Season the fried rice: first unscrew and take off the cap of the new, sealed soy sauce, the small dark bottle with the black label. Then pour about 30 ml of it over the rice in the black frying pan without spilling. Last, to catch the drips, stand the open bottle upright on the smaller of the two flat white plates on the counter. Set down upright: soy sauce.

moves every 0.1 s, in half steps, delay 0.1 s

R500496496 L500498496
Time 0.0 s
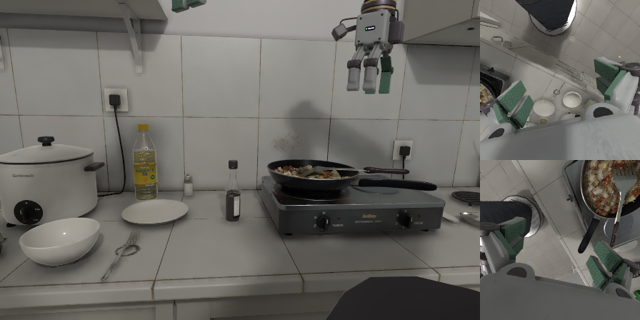C511 R568489400499600501564500577112e650449342 L474469328499600500437500423112e450431232

R492502499502500502500 L502504504500502500500
R480510504507500507500 L504512516500508500500
R461526512512500515500 L506526536500516500500
R440540520518502520494 L510540555500522500500
R424550526523502526500e498516524 L511552569500528500500e507526570
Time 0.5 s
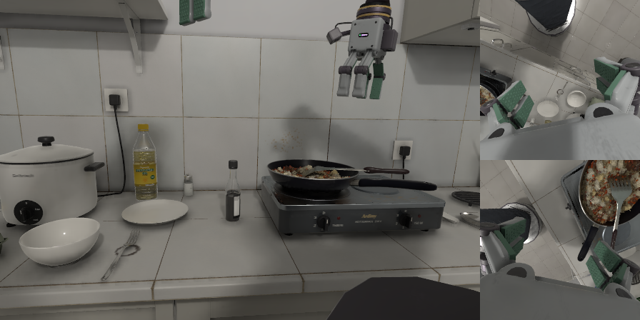C511 R560495403491599508564500577107e650451345 L475475335499600500429499430112e450434240

R417554529525502530479e498516524 L512558575502532498500e510530573
R414554527525502532500e497518526 L512558575502532500500e512536575
R412554527527502531500e493516529 L514560577502532500482e516540579
R412554527527502531500e487512533 L514558577502532500500e522544580
R415554529527502531500e482508536 L514558577502532500460e526548578
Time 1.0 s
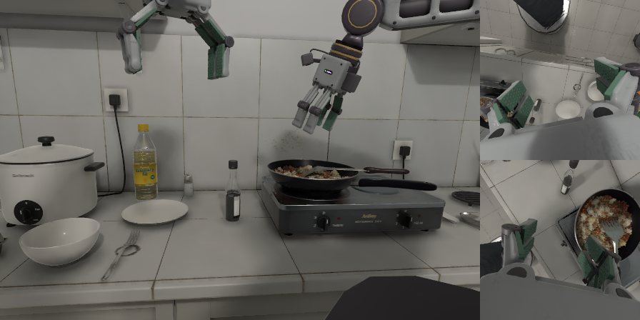C511 R538510412467589530566499575086e648454352 L478490357500600499412500453103e454443259

R420550526525502530500e476506537 L512556573502530502463e528548574
R428544522523500528500e474506539 L511550565504528502500e529546565
R432538519521500526500 L510544559504526500486e532544559
R441534516518500522500e470512543 L507538550502522500500
R445532516518500520500e470512543 L506532544502518502500
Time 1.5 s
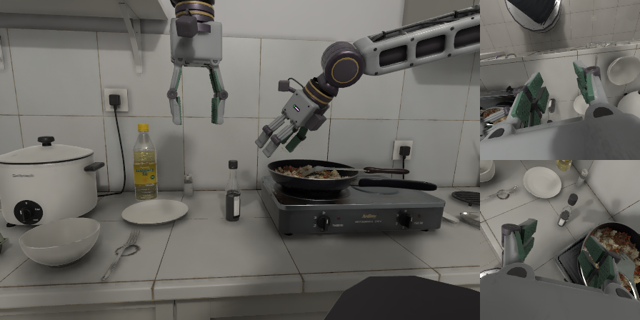C511 R519523420450573547567499574086e641456362 L481504374501600499403500476052e462455276

R449528513518500520500 L506528540502516502500
R451528511516502518500 L505524532502514500500
R453526513514502519500 L504516520502510500500
R453526515514502519500 L503508512502508502500
R453526515516500516500 L503508510502508502500
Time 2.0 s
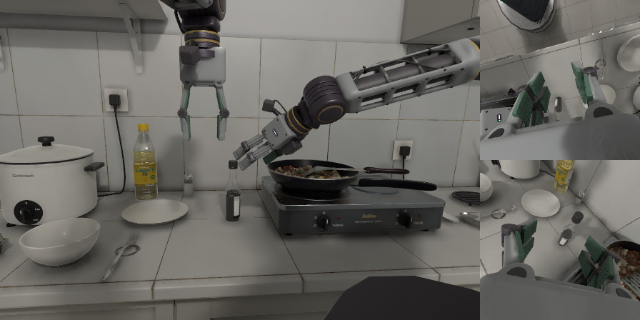C511 R506531424440558556568500573086e637473376 L482510383500600500401500487052e468461283

R461522512514502515500 L503504506502522500500
R469520509511506513500 L500498500502540500500
R473518509511508511500 L501496494500550500500
R475520507509508509500 L501498494500552500500
R484522506507514507500e473618507 L502498496500560500500
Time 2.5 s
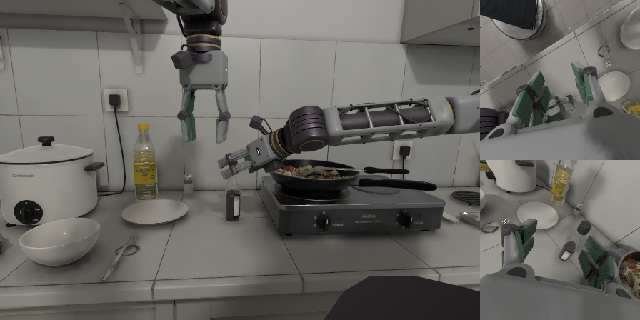C511 R498538428438546564571500570086e634504383 L483511384500600500402500521052e468464284

R492526503507522505500e468614501 L500498496502574500500
R496526500504526504500e460608498 L501498494500582500500
R500526500502530502500e455598497 L499496494500584500500
R504526500502532502500 L500498496500584500500
R506524499502532502500 L500496496502584500500
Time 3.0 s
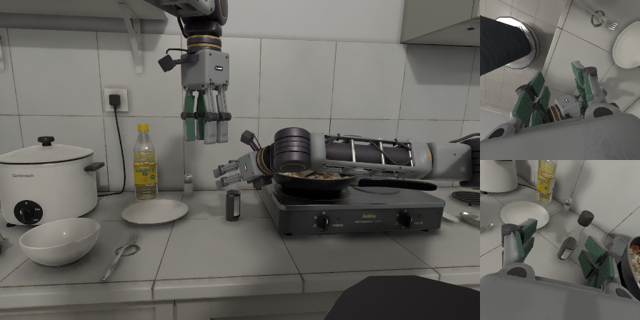C511 R497546429453542578586500551086e624529383 L482511384500600500441500581052e467466285

R508526497500532500500 L502498496502584500500e505510506
R508524497500530500500 L501498494500584500500
R506524497500530500500 L502496496500584500500
R506522499500528500500 L502496496502584500500
R504518500500522500500 L500498496502582500500e503508506
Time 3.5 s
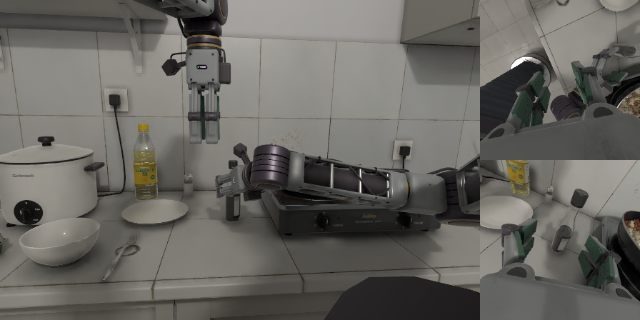C511 R499553430476542587596501527086e612545380 L483511384500600500513500599052e466468285

R504512498502516500500 L499498494500584500500
R504506496502510500500 L501496494500584500500
R504502496500506500500 L502498496502584500500
R502496498 L502496496502584500500e507506505
L502498496500584500500
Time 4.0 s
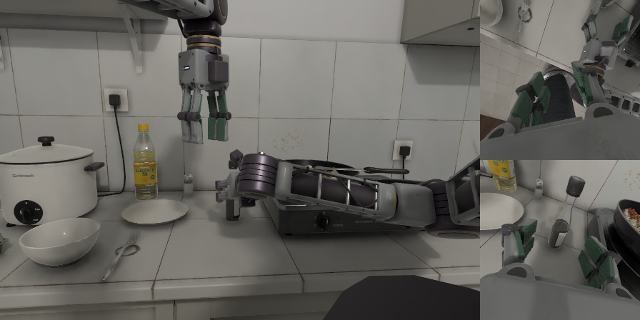C511 R499556430484542589598500518086e608548379 L482511384500600500578500562052e465470285

L502496496500584502500
L500498496502570500500
L499498494502540500500
L499498494
hold
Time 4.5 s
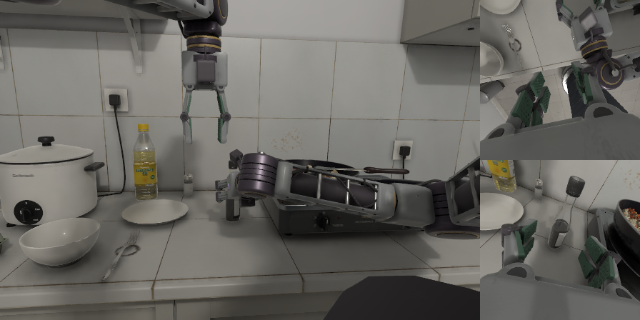C511 R499556430484542589598500518086e608548379 L482511384500600500598500518052e464471285

hold
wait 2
R500494496 L501494494
R501492494 L501494492
hold
hold
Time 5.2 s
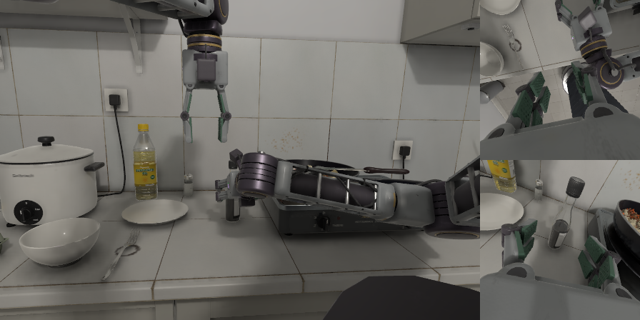C511 R499555429484542589598500518086e608548379 L483511383500600500598500518052e464471285

R500496498
hold
R500498500500500500497
R499504506
R496510519500500500495
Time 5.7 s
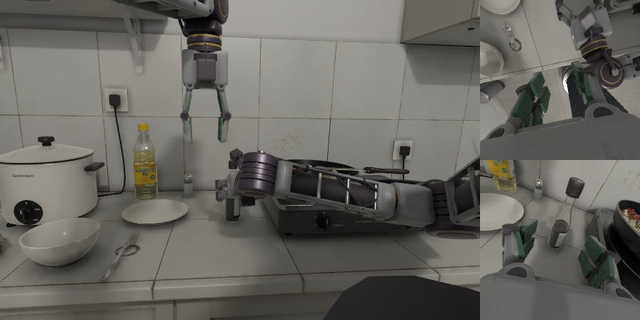C511 R499556430484542589598500518083e608548379 L483511383500600500598500518052e464471285

R493520533
R494524543502500500493
R493526547
R493524545500498500493
R492522543e488498505 L501496494
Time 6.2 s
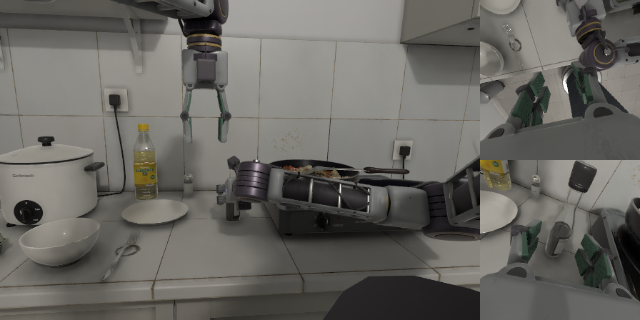C511 R497563442484542589598500518066e606549379 L483511384500600500598500518052e464471285

R492518541500500500496e486498505
R492516537
R493512531
R496510521
R497504512
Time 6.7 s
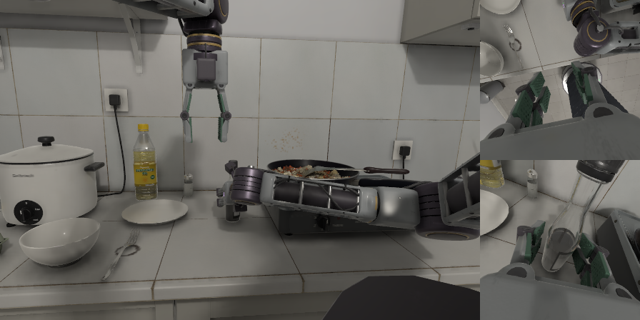C511 R496568452484542589598500518062e604549380 L483511383500600500598500519052e464471285

hold
hold
R502496496500498500460
R502496498500500500460
R502496498500500500460
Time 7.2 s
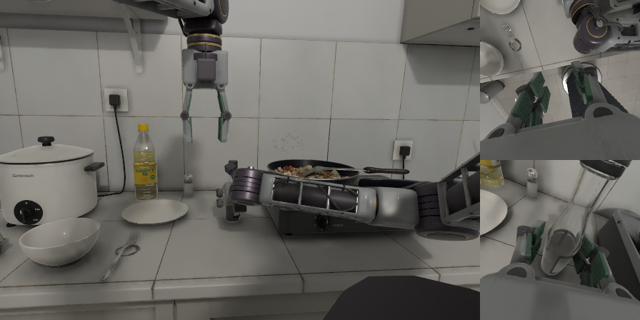C511 R496568452483542589598500518062e604549380 L483511383500600500598500519052e464471285

hold
hold
hold
R500496496502500500460
R500496496502500500490
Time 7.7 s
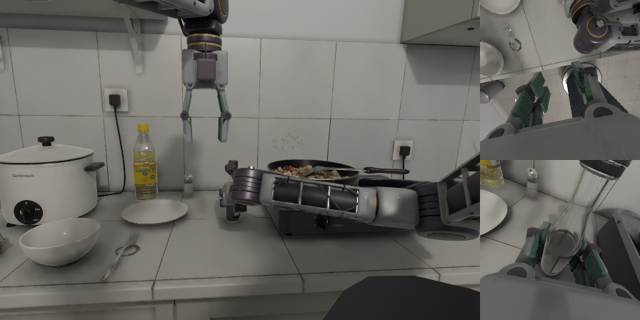C511 R496568452483542589598500518044e604549380 L483511383500600500598500519052e464471285

R500494498500500500490
R502486498500500500490
R502472498
R500452496
R500438496
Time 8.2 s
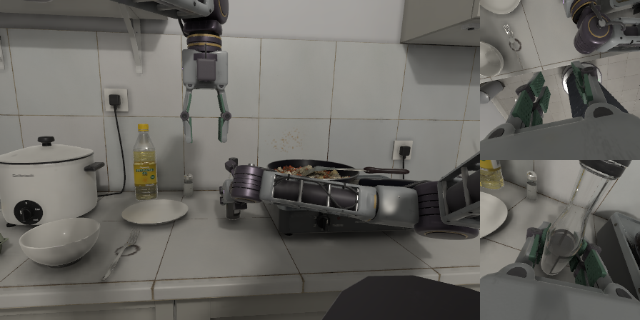C511 R495562452483542589598500519044e604548381 L483511383500600500598500518052e464471285

R500442496
R502460498
R500478496
hold
hold
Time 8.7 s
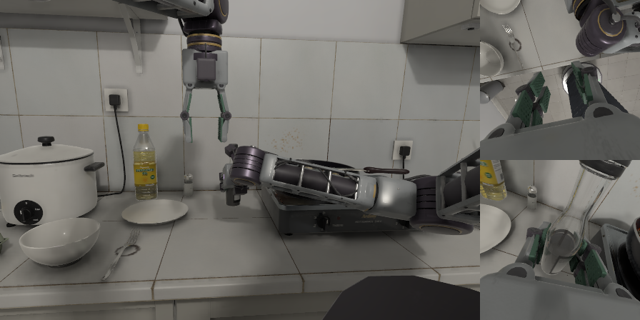C511 R495556452483542589598500518044e603546382 L483511383500600500598500518052e464471285

hold
R498494484500498500500
R497494470500494500500e506496501 L500500496
R493494448500490500500e512494501 L500502496
R489496431500486500500 L501504494
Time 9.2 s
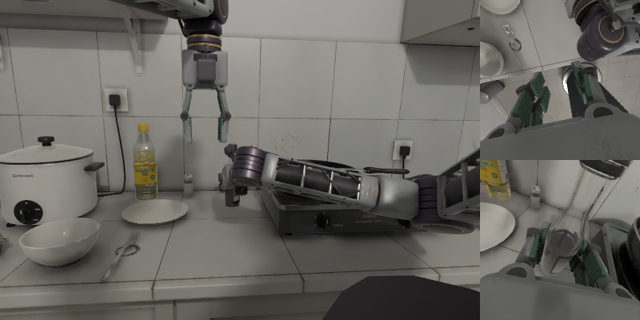C511 R494555445478542588597500524044e605546382 L483511384500600500598500518052e464471285

R485496417500482500500 L501504494
R483496413500480500500 L500506496
R483494413500482500500 L500504496
R483496415500482500500 L500504496e509502507
R483496413500482500500 L500506496e509502509
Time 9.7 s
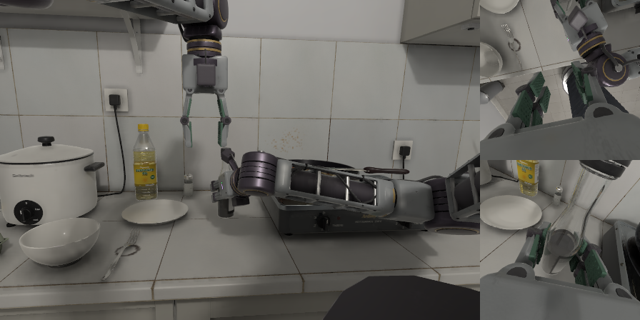C511 R490555425465542584592500538044e609547380 L482513383500600500598500518052e463472285

R483496413500480500500 L500506496500500500500e509504507
R483494413500480500500 L502506496
R483496413500480500500e500504496 L502504496500500500500
R483496413500482500500e496506496 L502504496
R483494415500482500500 L500504496
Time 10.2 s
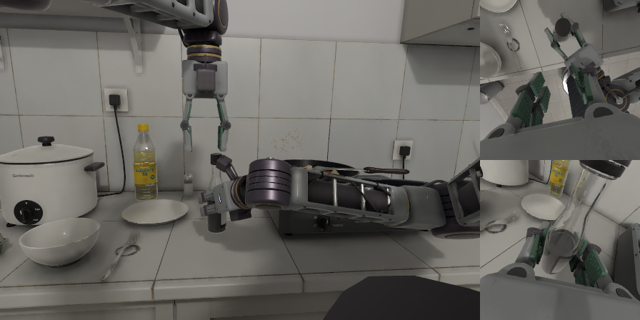C511 R485555403452542577584500554044e610548379 L482515384500600500598500518052e463472285

R485496417500482500500 L500506496
R486496421500482500500 L500504496
R490496439500486500500 L502502496
R492496459500492500500 L501500494
R496496480
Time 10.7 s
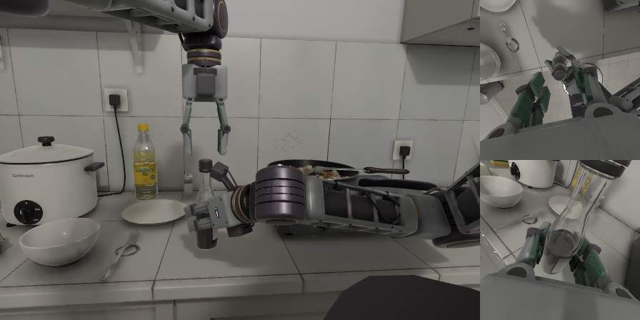C511 R481555386442542570577500564044e608552376 L482517384500600500598500518052e463473285

R499496492500498500500 L500498496
hold
hold
L499506492500500500494
L499516488500500500488
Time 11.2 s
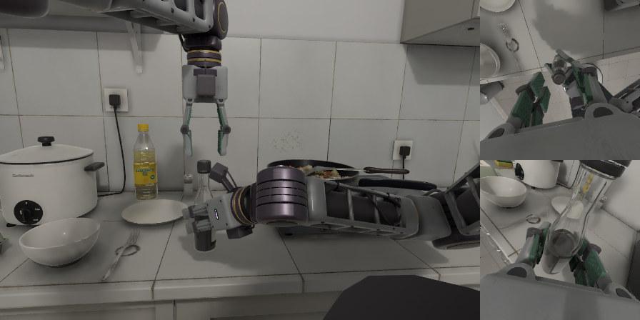C511 R481555385441542569576500565044e608552376 L482518384500600500598500518049e463473285

L497524486
L497528488
L499524490
L501516494
hold
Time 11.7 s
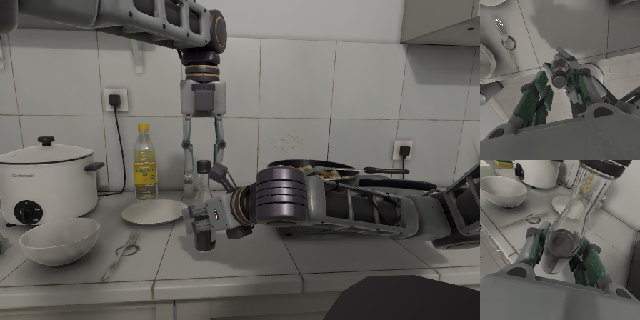C511 R481556385442542569576500565044e608552376 L482524382500600500598500518040e459476284

hold
L500496496500500500460
hold
hold
hold
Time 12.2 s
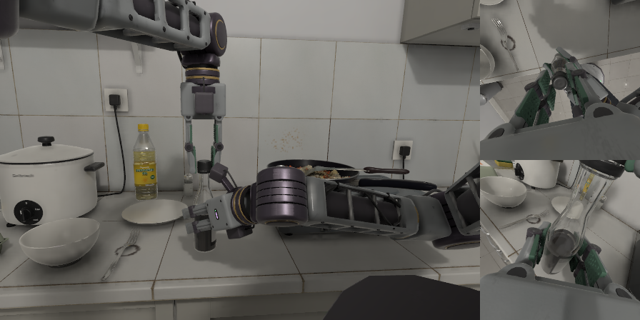C511 R481556385442542569576499565044e608552376 L482525382500600500598500518026e459476284

hold
hold
L500496496500496500500
L500496496500476500500
L502496496500454500500e508494501
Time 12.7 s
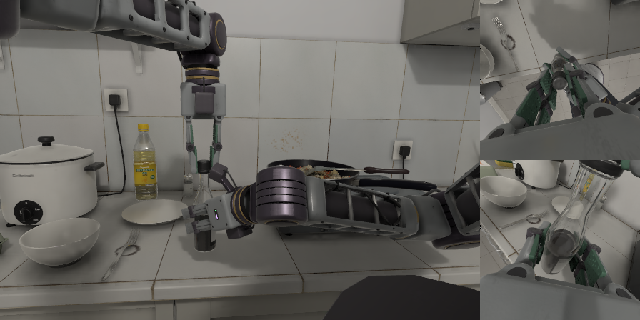C511 R481555385441543569576499565044e608551377 L482525382500600499597500525025e459476284

R502496496500502502500 L502496496500432500500e512484503
L500496496500420502500
L500496496500416502500
L498496496500414502500e508494501
L498496496500414500500
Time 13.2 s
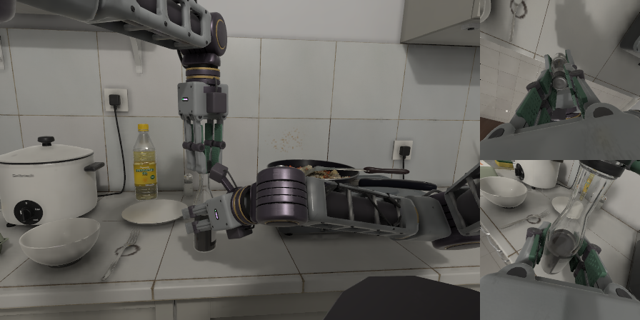C511 R481556385442542569576500565044e608552376 L482525382500600500559500581025e460473283

L497496494500414502500e508492503
L499496494498416502500
L499496494498416502500e513492505
L497496494498416502500
L497496494498416502500
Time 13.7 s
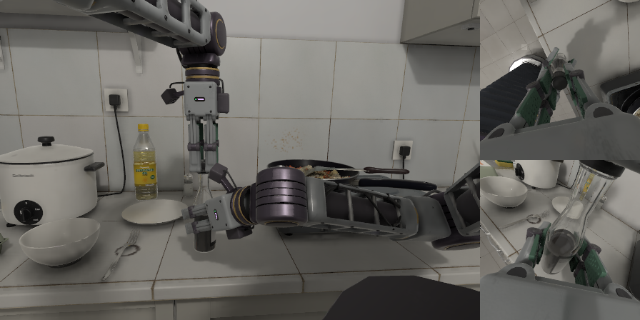C511 R481555385441542569576500565044e608552376 L482524382501600500486500599025e461470283

L497496494498414502500e513496505
L497496494498414500500
L497496494498416500500e515492507
L499496494498414502500
L499496494496412502500
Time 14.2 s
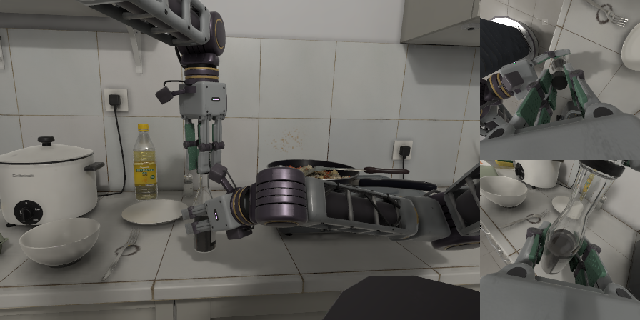C511 R481555385442542569576499565044e607552376 L482524382500600501421500561025e462467282

R502496500 L499496494496412500500e517496506
L499496494498412500500
L499496492498412500500
L499496492498412500500e515496509
L499496492498412500500e517492506
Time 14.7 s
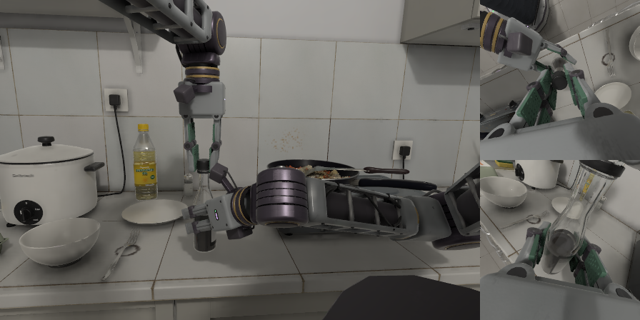C511 R481555385442542569576499565044e608552376 L482524382500600501401500485025e464464282

L501496494498412500500e519494506
L501496494498412498500
L501496494498412498500e515498509
L501494494498412500500
L501496494498412500500e519494508
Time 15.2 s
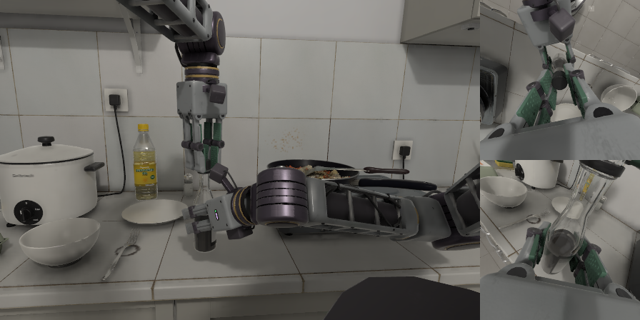C511 R481555385441542569576500565044e608552376 L482524382499600501448500414025e467461282

L501496494498412498500
L501496494498412498500e517496506
L501496494498412500500
L501496494498412500500
L501496494500416500500e517496506
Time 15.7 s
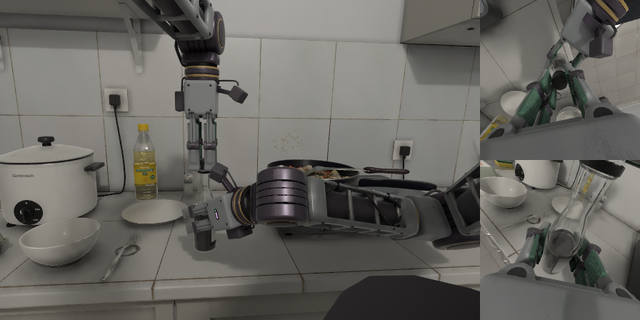C511 R481555385441542569576500565044e608552376 L482524382500600500518500402025e470458282

L502496496500420500500
L502496496500424500500
L500496496500430500500e495516507
L500496496500436500500e481526506
L500492496500460498500
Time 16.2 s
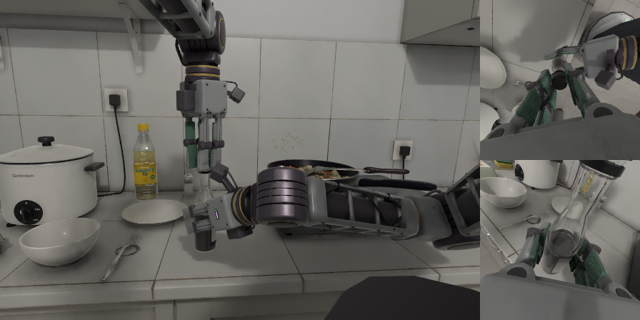C511 R481556385441542569576500565044e608552376 L482524382500600500575500434025e470458282

L500484496500484500500e492518505
hold
hold
L502496496
hold
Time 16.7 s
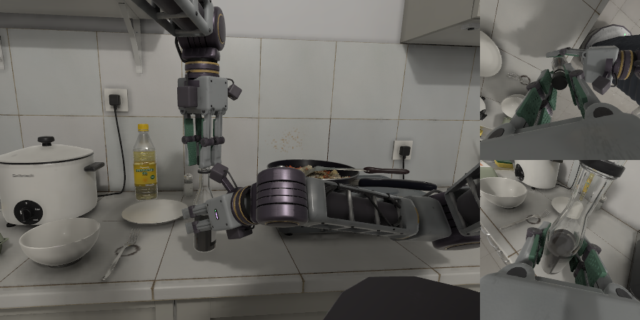C511 R481555385441542569576500565044e608552376 L482522382500600500580500439025e469459282

L499496494
L499486494
L500472496
R505492506498502502500 L499460494
R512488519496504504500e515480509 L499456492
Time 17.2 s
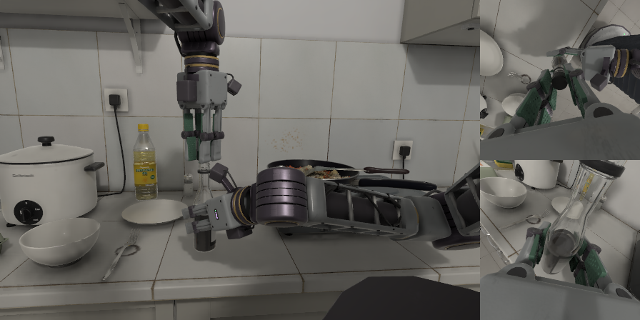C511 R481555386442542569577501564044e608552376 L482518382500600500579500439025e469458281

R520482538493506509500 L497466488
R528476553489510513500 L496482484
R530468559486514520500 L494492483
R530462559486518522500 L494494483
R530458557484520524500 L494496483
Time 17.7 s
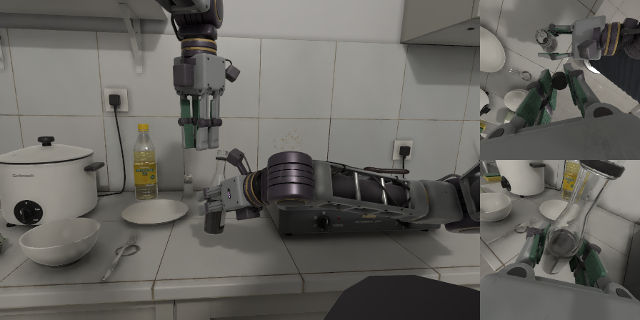C511 R488549400443541571581518555044e618543379 L480513379500600500579500439025e467455279

R530456555482520524500e529468507 L494498483
R530456555483520526500 L494500483
R528456557483520526500 L494504484500502498500
R528458557482520524500 L497522492500508498500
R530458557482520524500 L500544500500514500500e499522514
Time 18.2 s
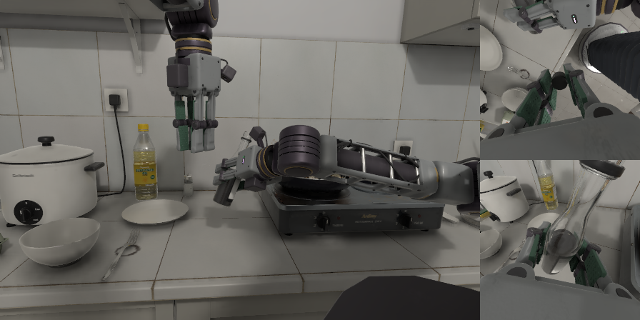C511 R496539415446540574582545535044e625536379 L479515376501600500578499437025e463455276

R530462555485520526500e520486496 L505572510500522502500e504536524
R530468555485518526500 L510590517500528500500e505550532
R528478555482518524500 L512600523500532500500e508562537
R528486555482520524500 L510600523502532500500e502572536
R528490553483520526500 L510600519502530500500e497580532
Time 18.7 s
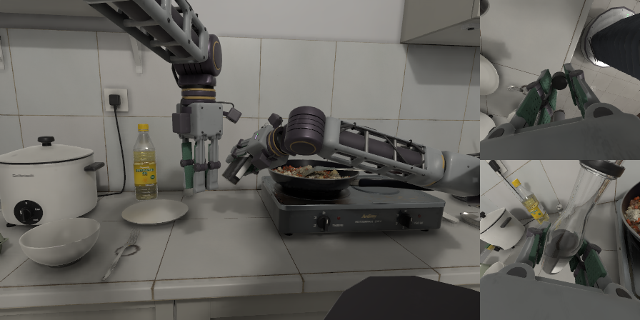C511 R503533431450540577573567513044e629535377 L481539382500600499560499420025e464467283

R530490553483520526500 L508602517502528500500e503582530
R530490553482520524500 L507602513502520502500e505584528
R530490553482520524500 L505604508502512502500e504582522
R528490553485518526500 L504596504502506500500e503574514
R527492551485518526500 L502586500e503572510
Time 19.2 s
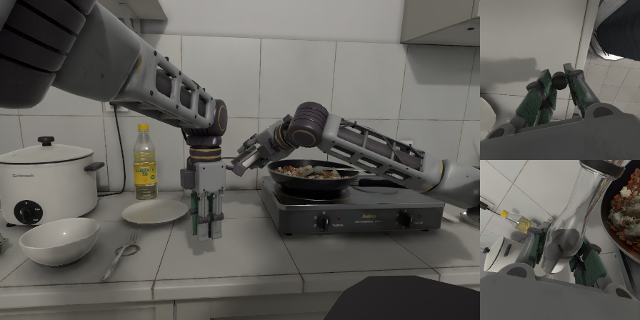C511 R512531447454541578554583487044e628543373 L482569386500600499546499411025e464487289

R522492540485518526500 L500566498e507556509
R517492528484516524500 L500548496e509542507
R510492515484516524500 L500526496
R504492504486514524500 L502512496502500500525
R502496496488512521500 L502504496
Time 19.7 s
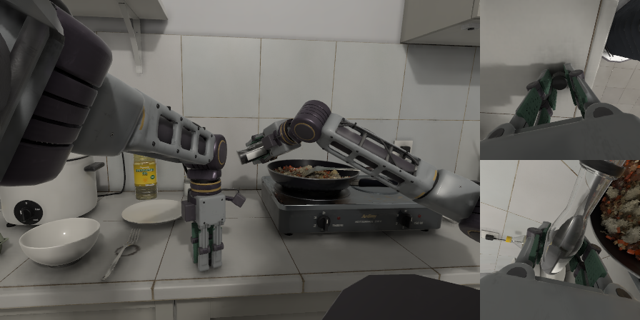C511 R515531453456543579531590469044e623550370 L482579386500600500546500411035e464495290

R500494496490512521500
R500494496492510517500
R502496496493506511500 L500494496
R502496496497502506500 L500486496
L500472496
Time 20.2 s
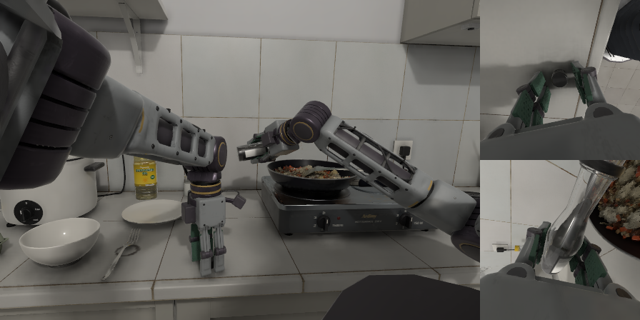C511 R515531453456542579519591462044e619555368 L482579386500600500546500411050e464495290

L497452490
L492438485
L485432467
L477434450e459450468
L467438437
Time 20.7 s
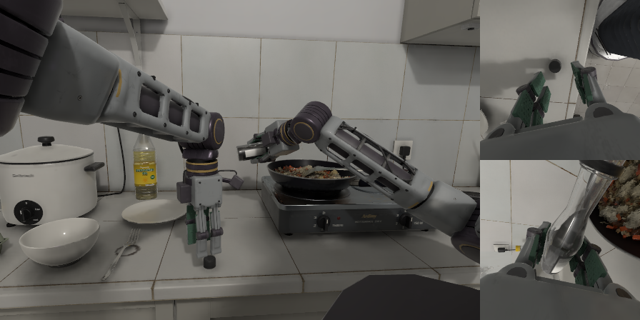C511 R515531453455542579519591462044e619555368 L479564381500600500546500411050e456484284

L462440427
L462444427
L465448431e456464448
L474460446e472472461
L482470464
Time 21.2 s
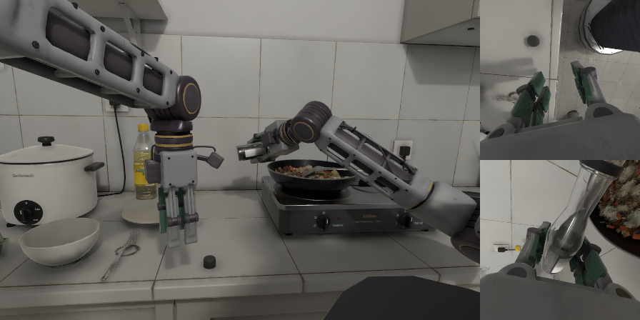C511 R515531453455542579519591462044e619555368 L470551364500600501546501411050e442472269

R502496498 L492486479
L497494490498500500500
hold
hold
hold
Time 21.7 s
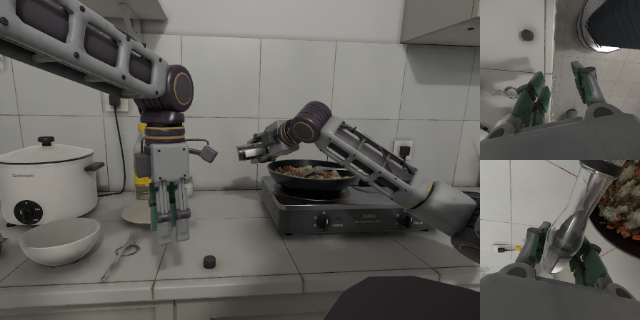C511 R515531453456542579519591462044e619555368 L469549362500600500546500411050e441471267

hold
hold
R502494496
hold
hold
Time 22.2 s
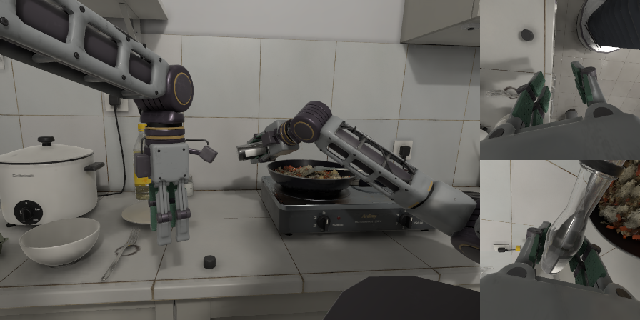C511 R515531453456542579519591462044e619555368 L469549362500600500546500411050e441471267

hold
hold
hold
hold
hold
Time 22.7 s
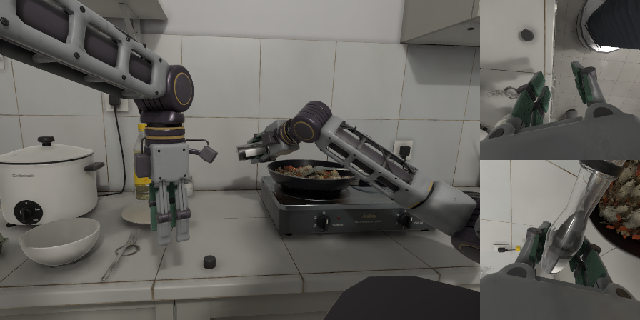C511 R515531453456542579519591462044e619555368 L469549362500600500546500411050e441471267

hold
R502496496496502504500
R502496496493506511500
R502496496491508515500
R500494498492510517500
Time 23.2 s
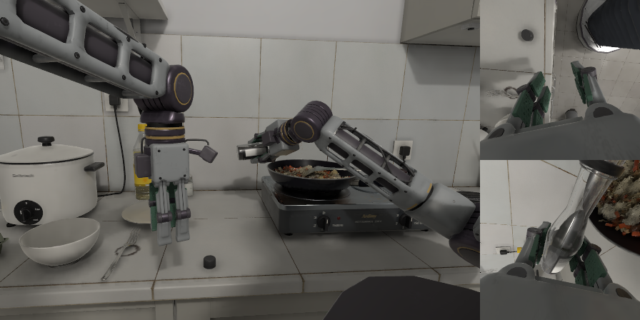C511 R515531453456543579512590458044e618558367 L469549362500600500546500411050e441471267

R500494498491508515500e483512496
R502494496493506511500
R502496496497504506500
hold
hold
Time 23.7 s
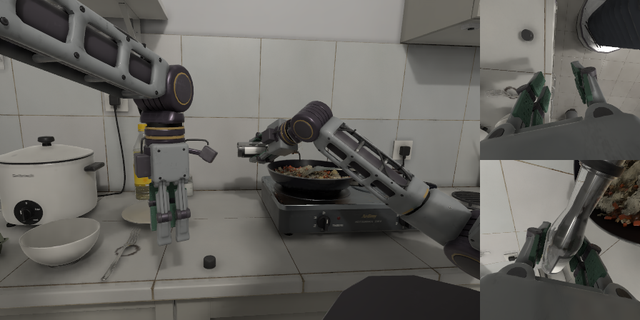C511 R515531453456542579502588453044e615560366 L469549362500600500546500411050e441471267

hold
hold
hold
hold
hold
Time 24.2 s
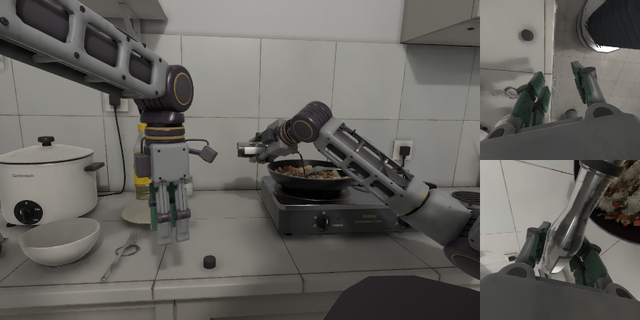C511 R515531453456542579502588453044e615560366 L469549362500600500546500411050e441471267

hold
hold
hold
hold
hold
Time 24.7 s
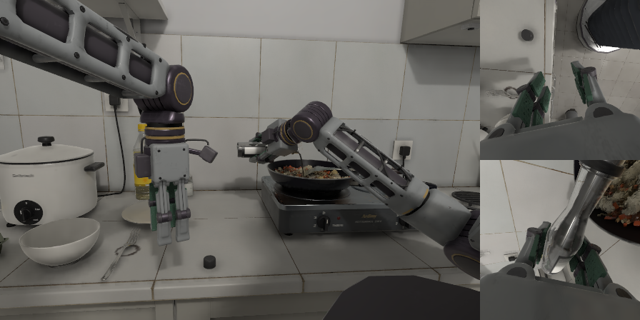C511 R515531453456542579502588453044e615560366 L469549362500600500546500411050e441471267

hold
hold
hold
hold
hold
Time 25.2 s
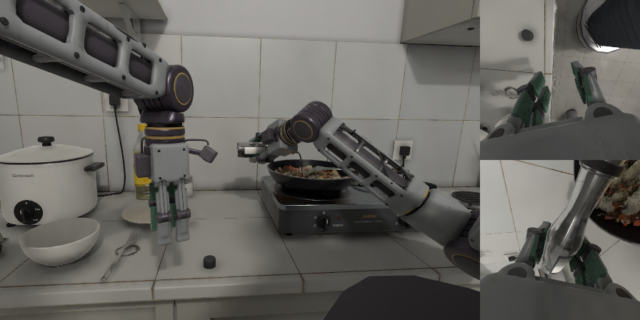C511 R515531453456542579502588453044e615560366 L469549362500600500546500411050e441471267

hold
hold
hold
hold
hold
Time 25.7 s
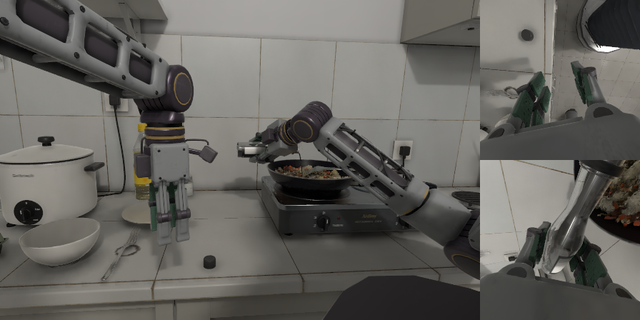C511 R515531453456542579502588453044e615560366 L469549362500600500546500411050e441471267

hold
R502496496504496496500
R502496496507494491500
R502494496511490485500
R502494496514488476500
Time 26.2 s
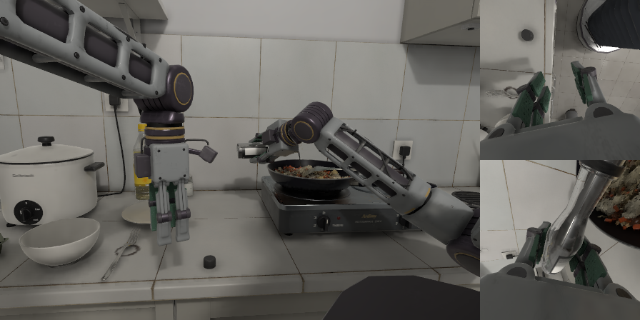C511 R515531453455542579509590457044e617558366 L469549362500600500546500411050e441471267

R502496496515486472500e526464521
R500496496517484470500
R496496496517482472500
R490496497517484472500
R468500497517486474500
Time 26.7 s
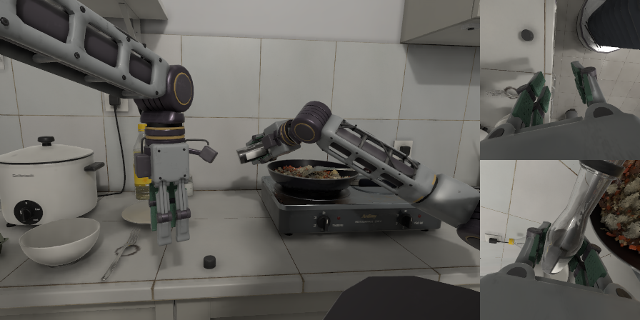C511 R514531453455542579538589474044e624549371 L469549362500600500546500411050e441471267

R445500498516486476500e476464541
R430500499514486478500e452484537
R423500498512488483500e424520522
R417502496511488485500e405540510
R407502496512488485500
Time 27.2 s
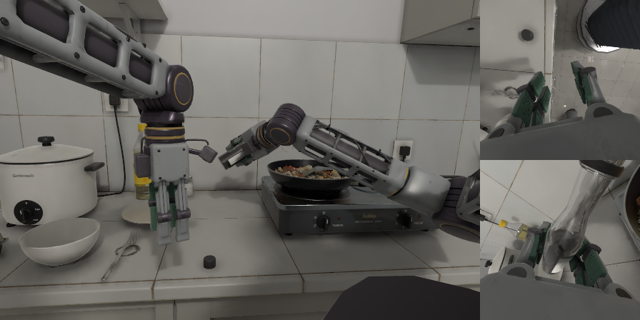C511 R496533454455542579557582489044e610549378 L469549362500600500546500411050e441471267

R397502495514486482500
R389504495514486482500
R391504497514486480500
R399506496514484480500e406502504
R409510495516484478500e420498500
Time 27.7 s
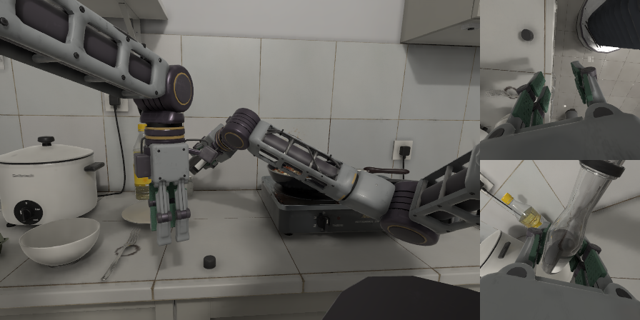C511 R469536455453541578571570506044e585550382 L469549362500600500546500411050e441471267

R429518493518482476500
R443522494519482474500
R453528495517482474500
R455530495517480474500
R455530495519480474500
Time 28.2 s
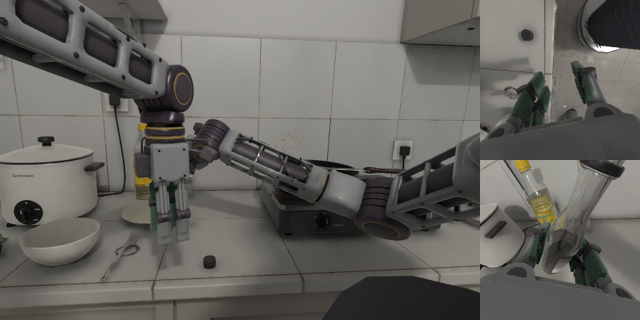C511 R454544456450541577583549528044e575548383 L469549362500600500546500411050e441471267

R455530495519480472500
R457528496519482472500
R457528496517482472500
R455530495517482472500
R457530494519482474500
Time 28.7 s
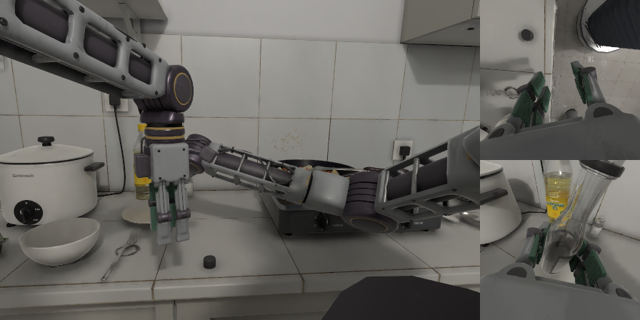C511 R442553456449542575586520548044e567545383 L469549362500600500546500411050e441471267

R461532494518482476500
R467532493514484480500e468486499
R477532494509490487500
R487530493505494491500
R495524492
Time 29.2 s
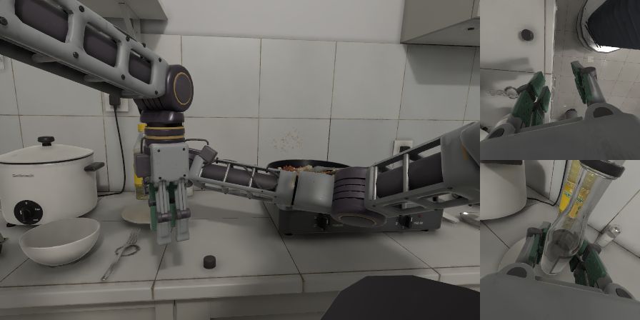C511 R435563456447542574581501558044e562543383 L469549362500600500546500411050e441471267

R500514496
hold
hold
hold
hold
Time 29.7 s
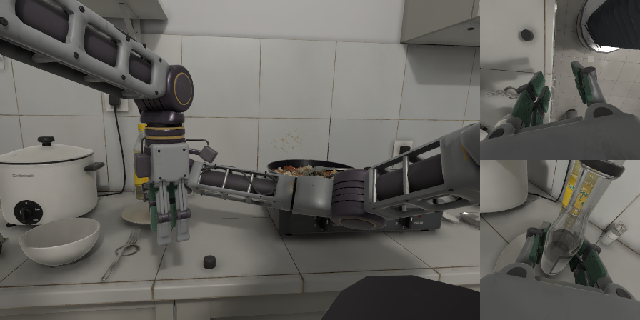C511 R435565456447542574581500558044e561544382 L469549362500600500546500411050e441471267

hold
hold
R502496496
hold
hold
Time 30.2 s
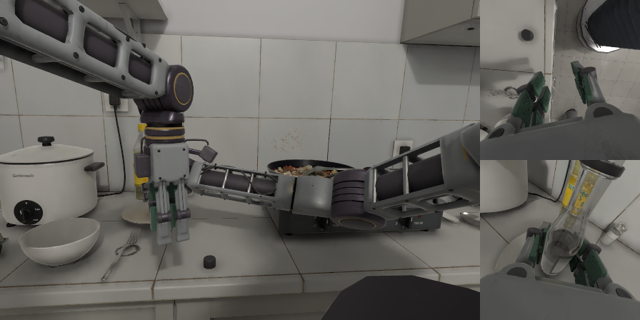C511 R435565456447542574581500558044e561544382 L469549362500600500546500411050e441471267

hold
hold
hold
hold
hold
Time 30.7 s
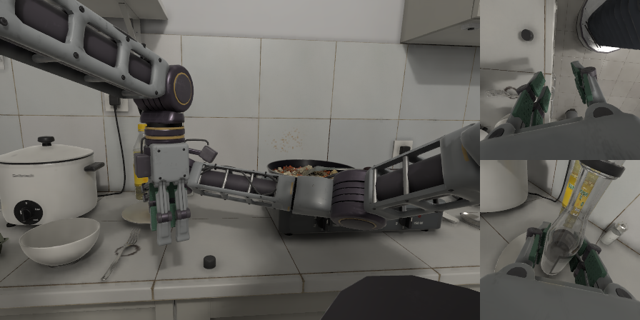C511 R435565456447542574581500558044e561544382 L469549362500600500546500411050e441471267

hold
hold
hold
hold
hold
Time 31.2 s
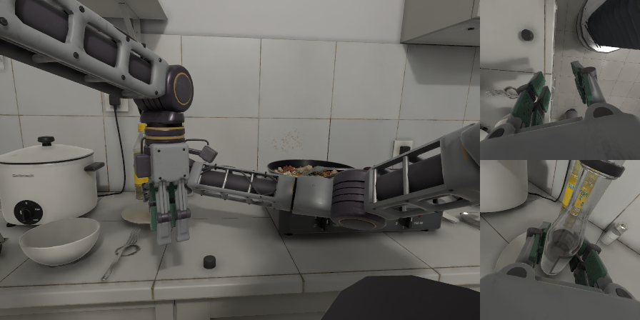C511 R435565456447542574581500558044e561544382 L469549362500600500546500411050e441471267

hold
hold
hold
hold
hold
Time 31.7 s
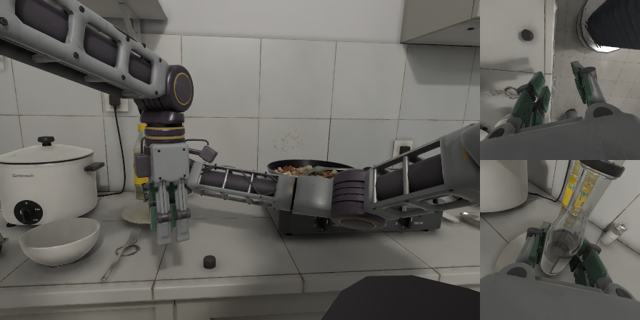C511 R435565456447542574581500558044e561544382 L469549362500600500546500411050e441471267

hold
hold
hold
hold
hold
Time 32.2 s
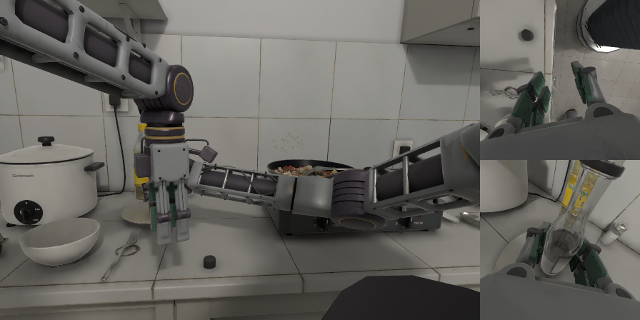C511 R435565456447542574581500558044e561544382 L469549362500600500546500411050e441471267

hold
hold
hold
hold
hold
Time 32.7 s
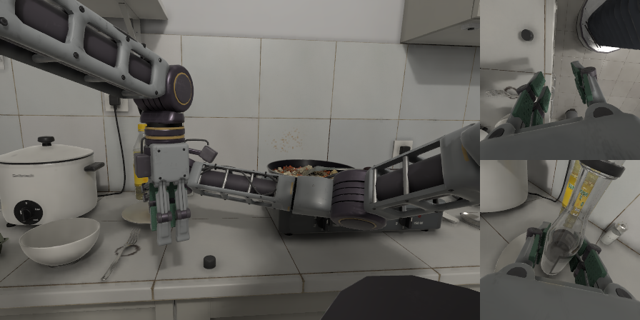C511 R435565456447542574581500558044e561544382 L469549362500600500546500411050e441471267

hold
hold
hold
hold
R500496496
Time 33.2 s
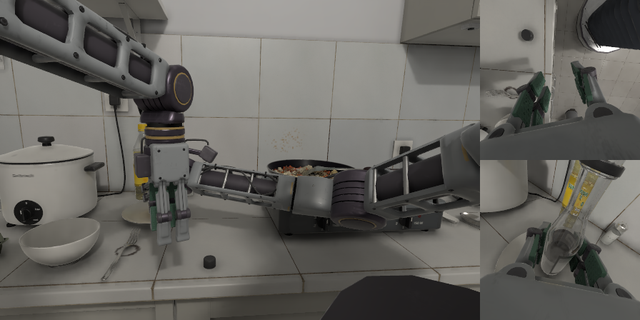C511 R435565456447542574581500558044e561544382 L469549362500600500546500411050e441471267

R500502496
R500506498
R502506498
R502506496
R502508496
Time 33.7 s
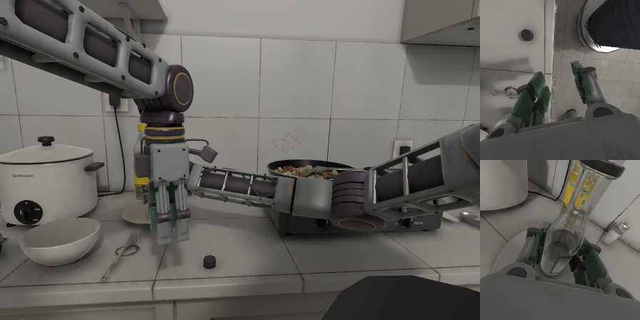C511 R435567456447542574581500558044e561545381 L469549362500600500546500411050e441471267

R502496496500500500526
hold
R500494498
hold
hold
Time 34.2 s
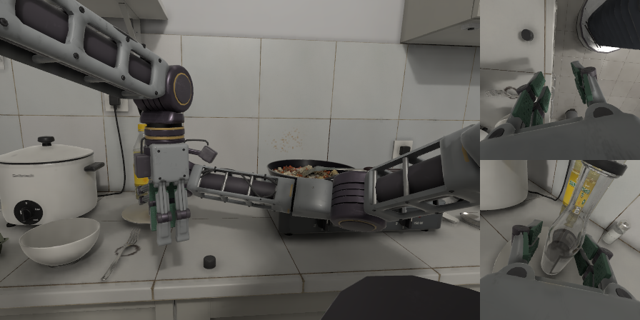C511 R435567456447542574581500558070e561545381 L469549362500600500546500411050e441471267

hold
R507490489500500500513
R514486480500500500520
R523478469
R530472459
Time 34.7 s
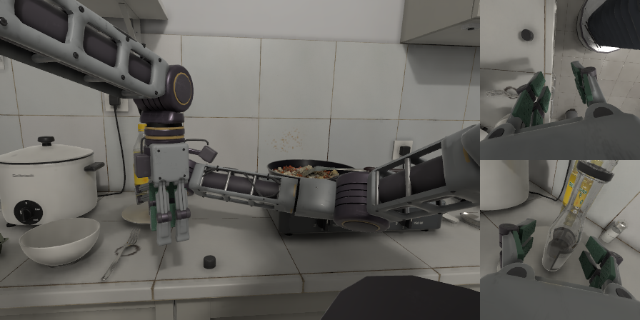C511 R437565453447542574581500558090e565545382 L469549362500600500546500411050e441471267

R533462450
R535452448
R535448450e531492511
R533448454e527488511
R525458465
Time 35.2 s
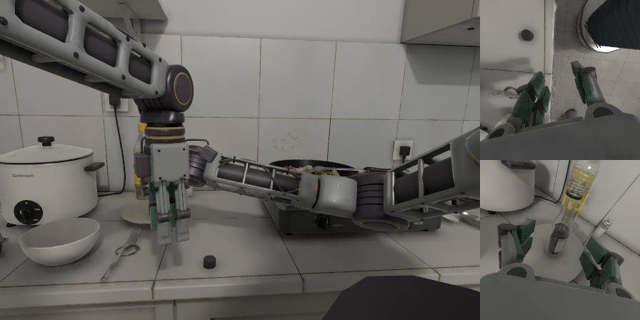C511 R446553441447542574581500558090e575545384 L469549362500600500546500411050e441471267

R516470476
R507484487
hold
hold
R502496496
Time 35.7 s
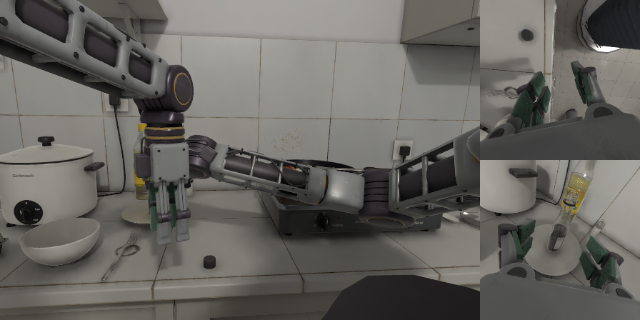C511 R448550438447542574581500558090e577544385 L469549362500600500546500411050e441471267

hold
hold
hold
hold
hold
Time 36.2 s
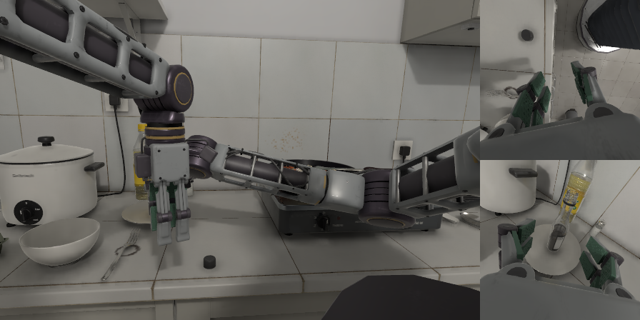C511 R448550438447542574581500558090e577544385 L469549362500600500546500411050e441471267

hold
hold
hold
hold
hold
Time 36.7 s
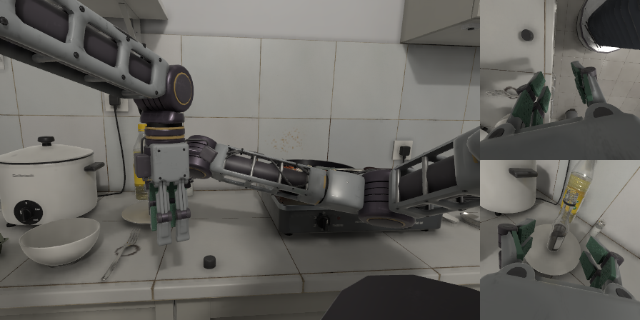C511 R448550438447542574581500558090e577544385 L469549362500600500546500411050e441471267

hold
hold
hold
hold
hold
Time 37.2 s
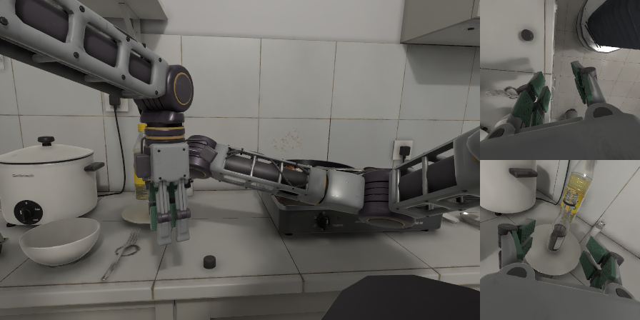C511 R448550438447542574581500558090e577544385 L469549362500600500546500411050e441471267

done
